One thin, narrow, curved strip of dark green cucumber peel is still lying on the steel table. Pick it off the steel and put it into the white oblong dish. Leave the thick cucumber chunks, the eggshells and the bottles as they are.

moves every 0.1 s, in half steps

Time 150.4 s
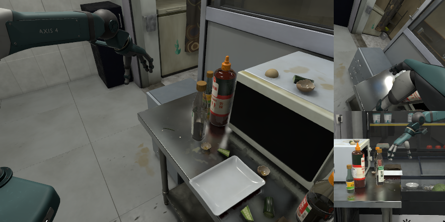C536 R471582423500600500558500581096t515488623i521606624m504606625e406524325

hold
Rm500498500
Ri498500500m500481499
Ri496500500m500456485
Ri495500500m501444462
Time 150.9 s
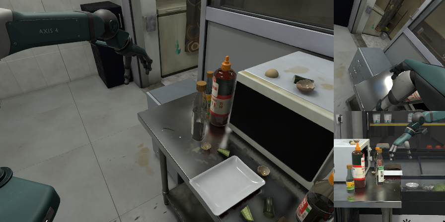C536 R471582423500600500558500581087t515488623i518605624m504574618e406524325

Rm502458456
Ri498500500m502481468
hold
Rm501498493
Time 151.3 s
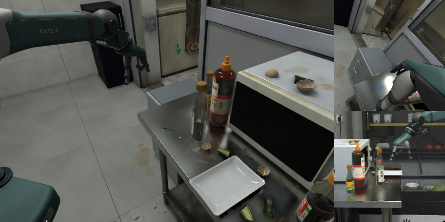C536 R471582423500600500558500581072t515488623i516605624m506543579e406524325

Rt500501500i499499500m500500495
R502508492503500499500t500511501i499489501
R505524480506502494500t500514501
R510540467509504492500t500515501i500485501
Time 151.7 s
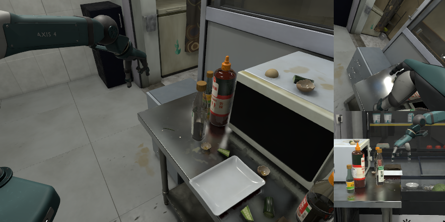C536 R471585420502600503559496581055t515499624i515595625m506544574e405523323

R513552457513506489500t500506501i500496501
R519566451514506487500t500510501i501489501m500500499
R522578446513506485500t500505500i500496500m500499500
R526584446512506486500t500502499i500499499m500500501
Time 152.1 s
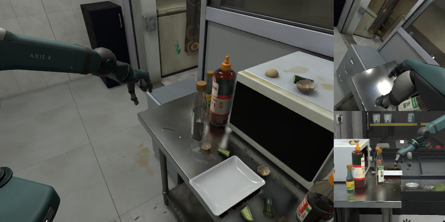C536 R475599411512599512562483577041t515508625i515585626m506543574e402520317

R529586450510508487500t500500499i500500499m500500501
R528582459508508491500t500508500i500491500m500500499
R526576467505506491500t501520498i502478498m500500497
R524562474503504495500t500499500i500501500m500500499
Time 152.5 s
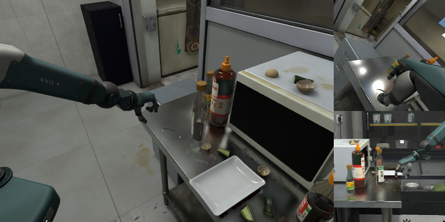C536 R481616403519597516564475573024t516519624i516572625m506543573e405521318

R522548482500504496500m500500501
R515530490
R507514495
hold
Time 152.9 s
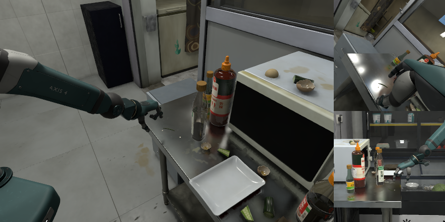C536 R484621401521596516564474572041t515508624i515585625m506543574e409523320

hold
hold
R505502499495502504500
R512506495491502508500
R520510493486502513500
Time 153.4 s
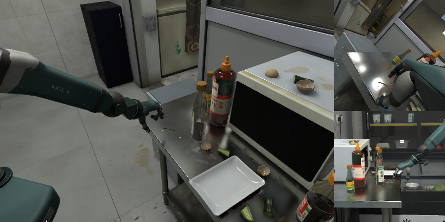C536 R485622401518598513566478572041t515508624i515585625m506543574e410523321

R524514491482504515500
R528518491481504517500
R531522490480504519500
R529526489481504517500
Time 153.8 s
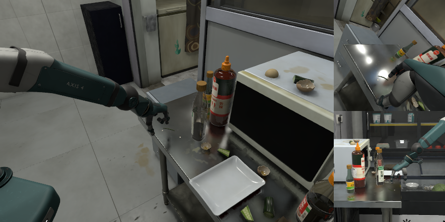C536 R490626399506600500569496572041t515508624i515585625m506543574e415527324

R526528492484502516500
R519530495489502512500
R512530495493500508500
R506524497496500502500
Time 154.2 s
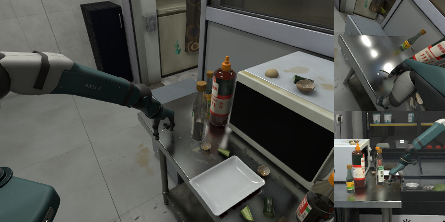C536 R493632397497600491570509571041t515508624i515585625m506543574e421531328

R503516499
hold
hold
R498504499i500502500
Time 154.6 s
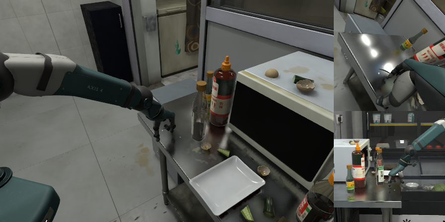C536 R494633397498600491570508571040t515508624i515583625m506543574e422532328

R498502503i500503500
R503500515499498502500
R508500526
R509502528499496502500i500502500
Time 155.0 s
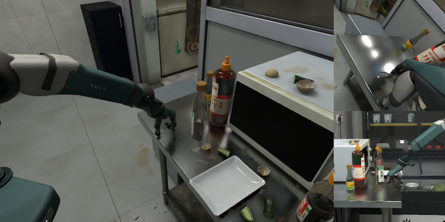C536 R495633401497599490569509572042t515508624i515585625m506543574e423533330

R504502525
R499502522500496500500
R497502521
R494502522500496500500i500501501
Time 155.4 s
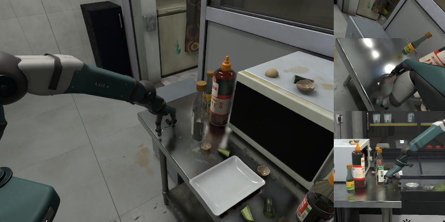C536 R495633405497599490567509574042t515508624i515586625m506543574e424535332

R493502521500496500500
R489502519500496500500
R487500518500496500500i501500500
R491496511
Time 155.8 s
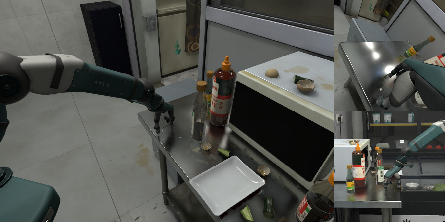C536 R493633409498600490565509575042t515508624i515586626m506543574e423536334

R498488503500500500500
R500480500505504499500i500499500
R496478500511508497500
R492482502517512494500
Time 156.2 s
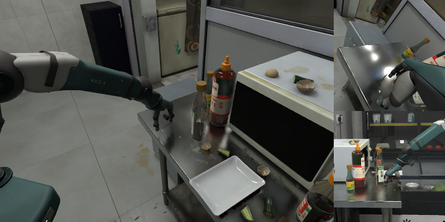C536 R493629409499600495568504573042t515508624i515585626m506543574e422534333

R491488504523514492500
R491494504525516493500
R492498502524514495500
R495500501519510495500
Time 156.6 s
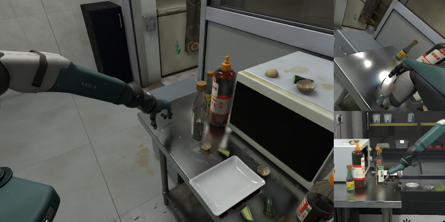C536 R491628411504599512575489565041t515508624i515585626m506543574e419531330

R495500501515508497500
hold
R497500501503502499500
R500500500
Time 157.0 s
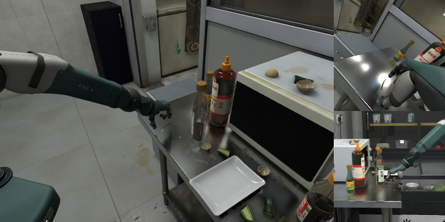C536 R491628411505598517577485563041t515508624i515585626m506543574e418530329

hold
hold
R509502508495500504500t500505500i500497499
R521506516489500507500
R529510521484498512500i500496500
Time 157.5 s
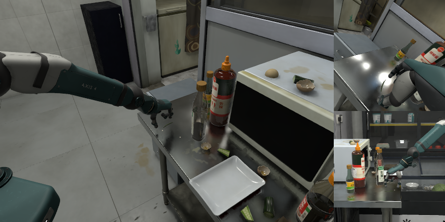C536 R492629413502599514577489563037t515511624i515583625m506543574e420532331

R529512521484498512500t500504500i500495500
R521518516490500510500
R509524508t500503500i500496500
R502520501t501512499i501488499m500500497
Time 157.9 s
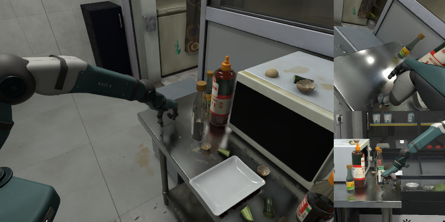C536 R496632416495600506577500564031t515515624i515578625m506543574e425538336

R500514500t500502500i500496500m500500499
Rt500499500i500503500m500500501
Rt499495500m500500502
Rt499495500
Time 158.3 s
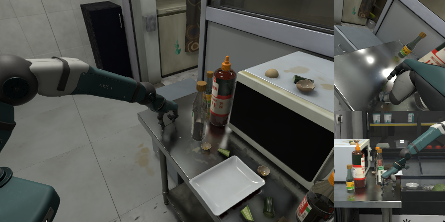C536 R497634416496600506577500564026t515519624i515576625m506543574e425539336

Rt499495500
Rt500495500
Rt500496501
Ri499502500
R501504498
Ri499500500
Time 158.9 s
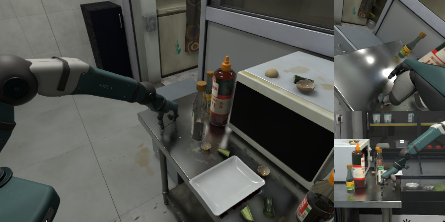C536 R497634416496600506577500564031t515515625i515579625m506543574e425539336

R499506497t500511500i500488500
R499506497t500512500
Rt500512500i501489500
R500506500500500500500t500504499i501497500m500500499
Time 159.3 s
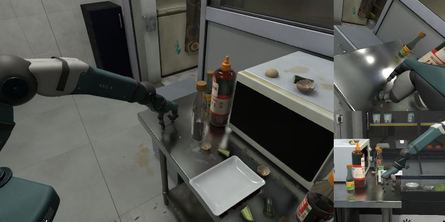C536 R497633415495600506577500564020t515521625i515569626m506543574e425539336

Rt500508498i501494498m500500497
hold
R500506500m500500497
Ri500497500m500500497
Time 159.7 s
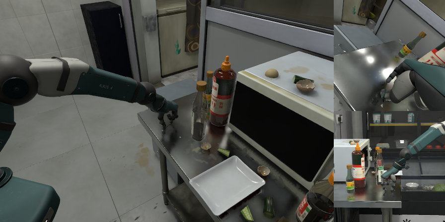C536 R497634415495600506577500564012t515526624i516564624m506543571e425539336

Rm500500497
Rt500503499m500500497
Rt500504500i500498500m500500497
R500500500m500500497
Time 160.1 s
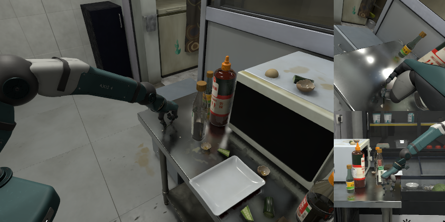C536 R497634415495600506577500564008t516529623i516561624m506543567e425539336

R500494500t500503500i500498500
R500486500t500503500i500498500m500501498
R500478500t499498501i499505501m500500505
R499472497m500500505
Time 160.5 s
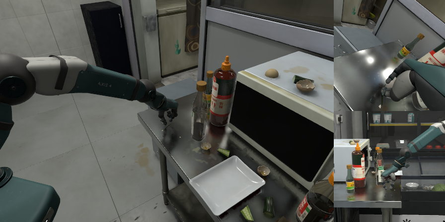C536 R497631415495600506577500564008t515530624i516562625m507543568e424538336

R501480498
R500490500m500500502
Rt500499500m500500502
R500500500t500503500i500499500m500500504
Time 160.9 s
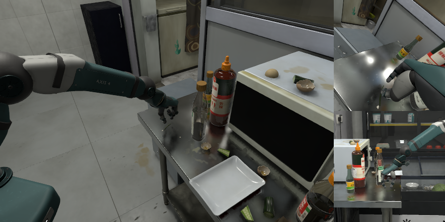C536 R497629415495600506577500564011t515529624i515566625m507543571e424537335

R496506500t500504500i500496500
R488514500500498500500
R488520500t501500500i500498500
R495518501t500504499i500497499m500500499
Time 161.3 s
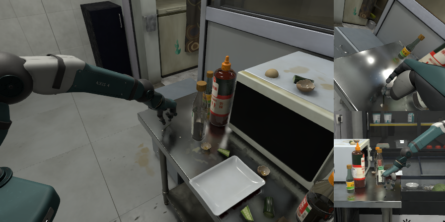C536 R495632416496600506576500565006t515532624i515562625m507543574e424537335

R497516501t500501500i500499500m499500500
R500514500t500504499i500496499m500500499
R504510493500502500500t501504499i501496499m500500497
R510504487t500499501i500501501m500500499
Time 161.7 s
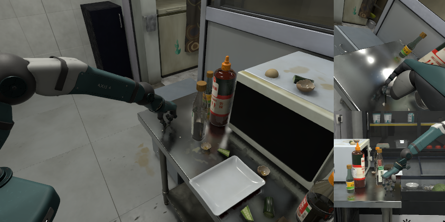C536 R495634415495600506577500564000t516536623i516558624m506543572e424538336

R514502483500504500500t499500500i500501500m500500501
R515502481500504500500t499503499i500497499m500500499
R515502481500504500500t499503499i500497499m500500497
R515502481500504500500i500497500
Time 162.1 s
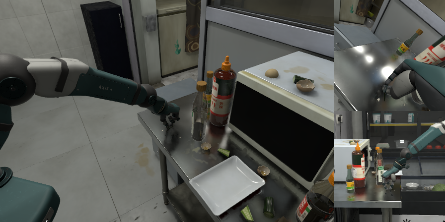C536 R498634412496600506579500562000t516538623i516557624m506543570e425538335

R511500485t500501500m500500497
R504498493t500499500i500500501m500500498
R500494500t500496501i500504501
R499490502t499486501i499513501m500500502
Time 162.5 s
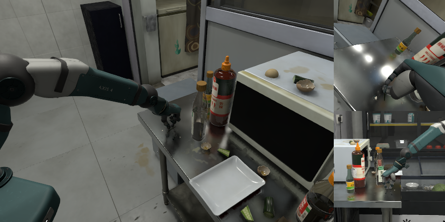C536 R499633410496600506579500561000t516536623i516558625m507543568e425537334

R495482497502498497500t500479502i499521501m500501504
R488474489504498493500t500480501i499520501
R480472479508498491500i500513500m500500502
R475478474510498487500m500500503
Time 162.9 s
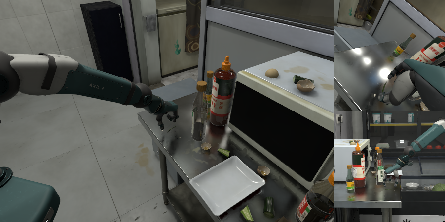C536 R496628408501600510578493562031t515515625i515579626m507544572e422533331

R475488474510498487500
R480492479507498488500
R486496488504498493500
hold
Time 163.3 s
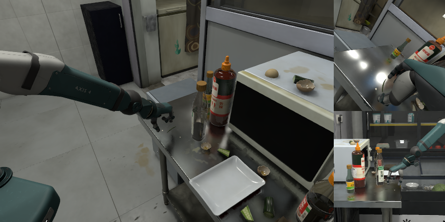C536 R493627404508599515576485563033t515514625i516580625m507544574e417529326

hold
R500500500500500500500
hold
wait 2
R509502505495498501500t500503500i500498500
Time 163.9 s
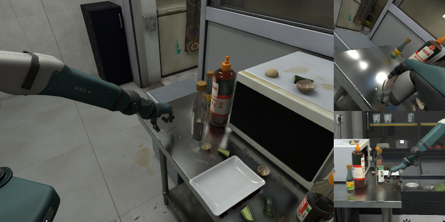C536 R493627404508599514576485563033t515514625i516580625m507544574e417529326

R516504509490494501500t500507499i500494499m500500498
R524506514485492503500t500504500i500498500m500499500
R526506515481490505500t500499500
R525510517481490505500m500500501
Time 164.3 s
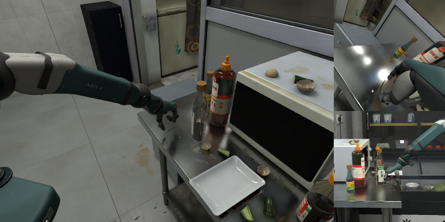C536 R498628407504600503572495569028t515518624i516578625m507543574e421532330

R522516515485490503500
R514522508492494502500
R505524503
R500522500
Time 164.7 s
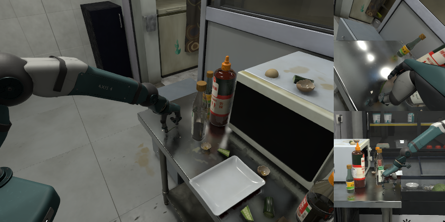C536 R500633408502600498570500572030t515516624i516578625m507544574e425537333

R500514500
hold
hold
Ri499500500
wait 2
R501506498i500501500
Rt500512500i500488500
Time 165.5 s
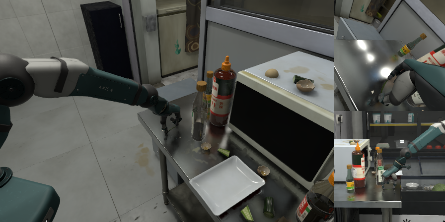C536 R500634408503600498570500572030t515515624i515577625m507544574e425537334

hold
Rt500512500
Rt500505499i501495499m500500499
Rt501507498i502493498m500500497
hold
Rm500500497
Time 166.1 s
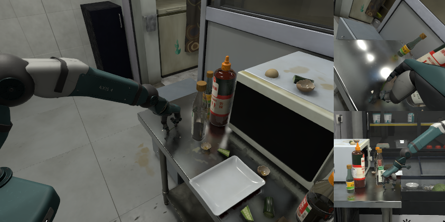C536 R500634408503600498570499571019t515522624i515569625m507544572e426537334

R498502499m500500497
R498496499
R498488499t500507499i500493499m500500497
R500478500
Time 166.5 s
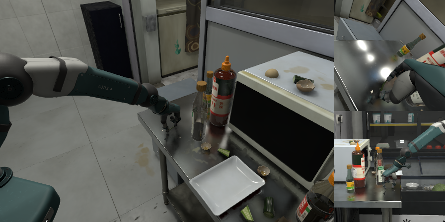C536 R500632408503600498570500571019t515522624i515569626m507544568e425537333

R500470500m500500497
R500464500t500506499i501494499m500500497
R500468500t500504499i501496499m500500498
R500482500m500500501
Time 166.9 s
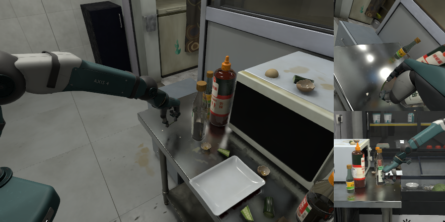C536 R500626408503600498570499571019t515522624i515569626m507544565e423535332

hold
hold
R496494491505500496500
R495488481510502490500
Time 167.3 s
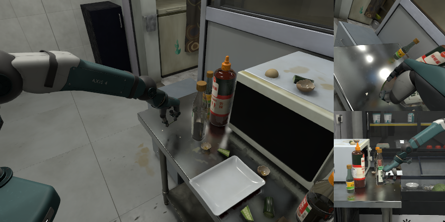C536 R500625407505600500570497571019t515522624i515569625m507544567e423534331

R494480466515504486500
R495476456519506483500
R499472442521510480500
R506472430522512478500
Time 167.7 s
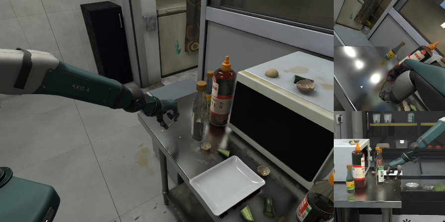C536 R500620398519597513572477565019t515522624i515569625m507544567e417527323

R519474419519516479500
R534476413517518482500
R547482410512520486500
R556486410508520491500
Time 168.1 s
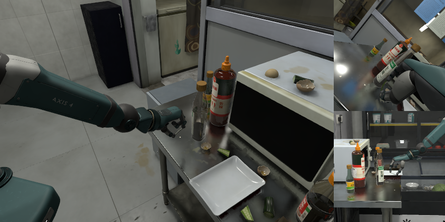C536 R507615381532592520576462552019t515522624i515569625m507544567e413522314

R563494414504520493500m500500501
R567496416502520497500t500506499i500495499
R568502417501520498500i500494499m500500499
R569506415501520498500t501507499i501493499
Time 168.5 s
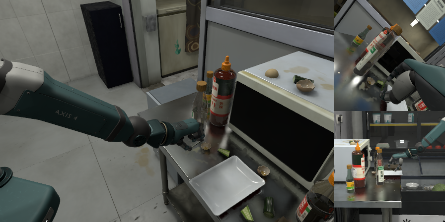C536 R521615364537591517582459540019t515522624i515569625m507544567e416523311

R568512417500520500500m500500498
R567516419500518500500m500500498
R561520426499516502500
R553522436499514502500
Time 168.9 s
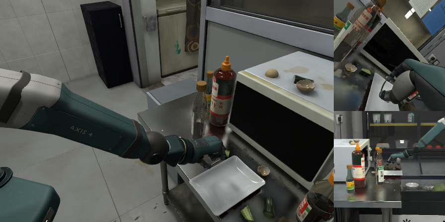C536 R534618349538592513587460530019t515523624i516569626m507544565e424526308

R542520450499512502500t500506499i500495498
R532516461500508500500t500505500i500495499
R517510478500504500500t500504500i500496499m500500501
R506502490500502500500m500500502
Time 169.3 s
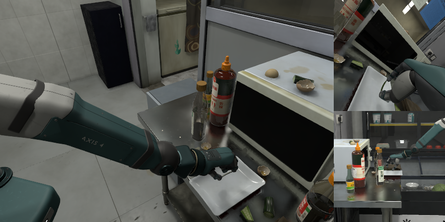C536 R539621342538592511588461525019t515522625i515569625m507544565e429529307

Rt500504499
Rm500500502
R500502500
R502512501499500506500
R504524500496500511500
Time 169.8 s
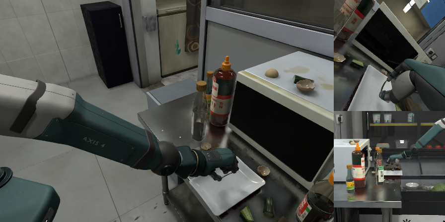C536 R539622342535593510589463525019t515522624i515569625m507544567e429529307

R504534500496500516500
R504536500496500516500
R502532501497500514500
R503524499496500511500
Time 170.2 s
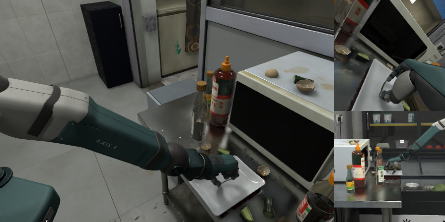C536 R540630342525596507593474526019t515522624i515569625m507544567e433532308

hold
R500504500
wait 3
Rt500501500i500499500m500500502
Rt500497500i500505500m500500505
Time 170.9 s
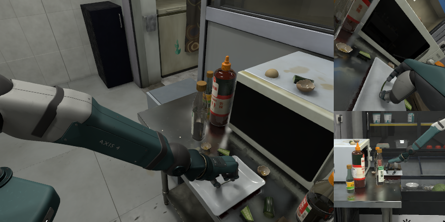C536 R540631342524597506593476527019t515522624i515569625m507544568e434533308

Rt500493500i500509500m499500505
Rm499500505
hold
Rt500497500
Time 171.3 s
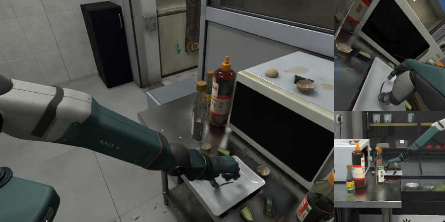C536 R540631342524597506593476527029t515517624i515578625m506544574e434533308

Rt500497500
R500496500t500492500i500504500
R498482499t500491500i500505500
R495462497i500505500
R484444496501500498500t500494500i500507500
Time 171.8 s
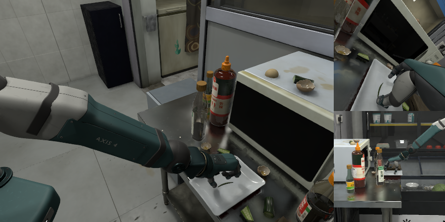C536 R539627342524597506593475527039t515509624i515583625m506544574e432531308

R474432492503500495500
R459424488502500492500t500493500i500509500
R445422483503500490500t500495500i500506500
R434426478504500489500t500491500i500509500
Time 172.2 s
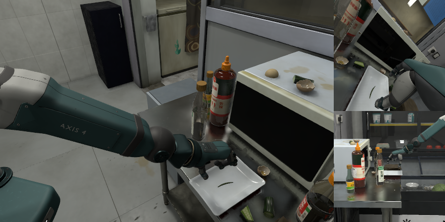C536 R532612340529595508592470526051t515502624i515592626m506544574e419523304

R430434478505500487500t500494500
R431446479504500489500t500490499i500509499
R438456480503500490500t500494499
R450466483502500492500t500492499i500507499
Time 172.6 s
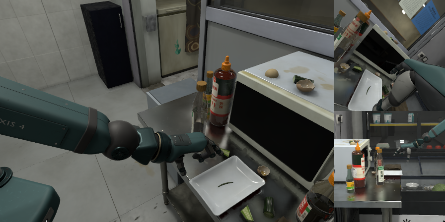C536 R518600335538592511589461524066t515492624i515602625m506544574e401516299

R463476488502500492500
R481488494
R492496498
hold
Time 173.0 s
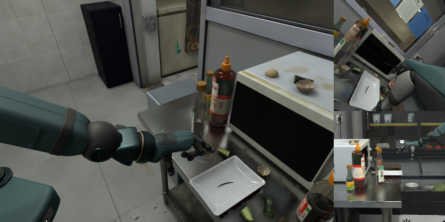C536 R513596334541590512587457524072t515487623i515604624m506544574e395515297

hold
hold
hold
hold
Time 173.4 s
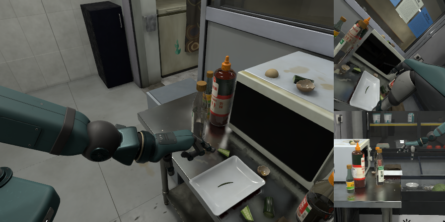C536 R513596334541591511587458524072t515487623i515604624m506544574e395515297

hold
hold
hold
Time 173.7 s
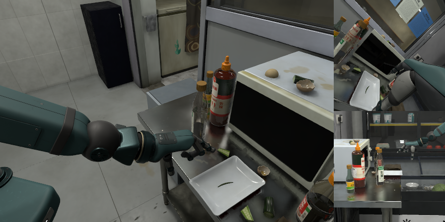C536 R513596334541591511587458524072t515487623i515604624m506544574e395515297

hold
hold
hold
hold
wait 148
done
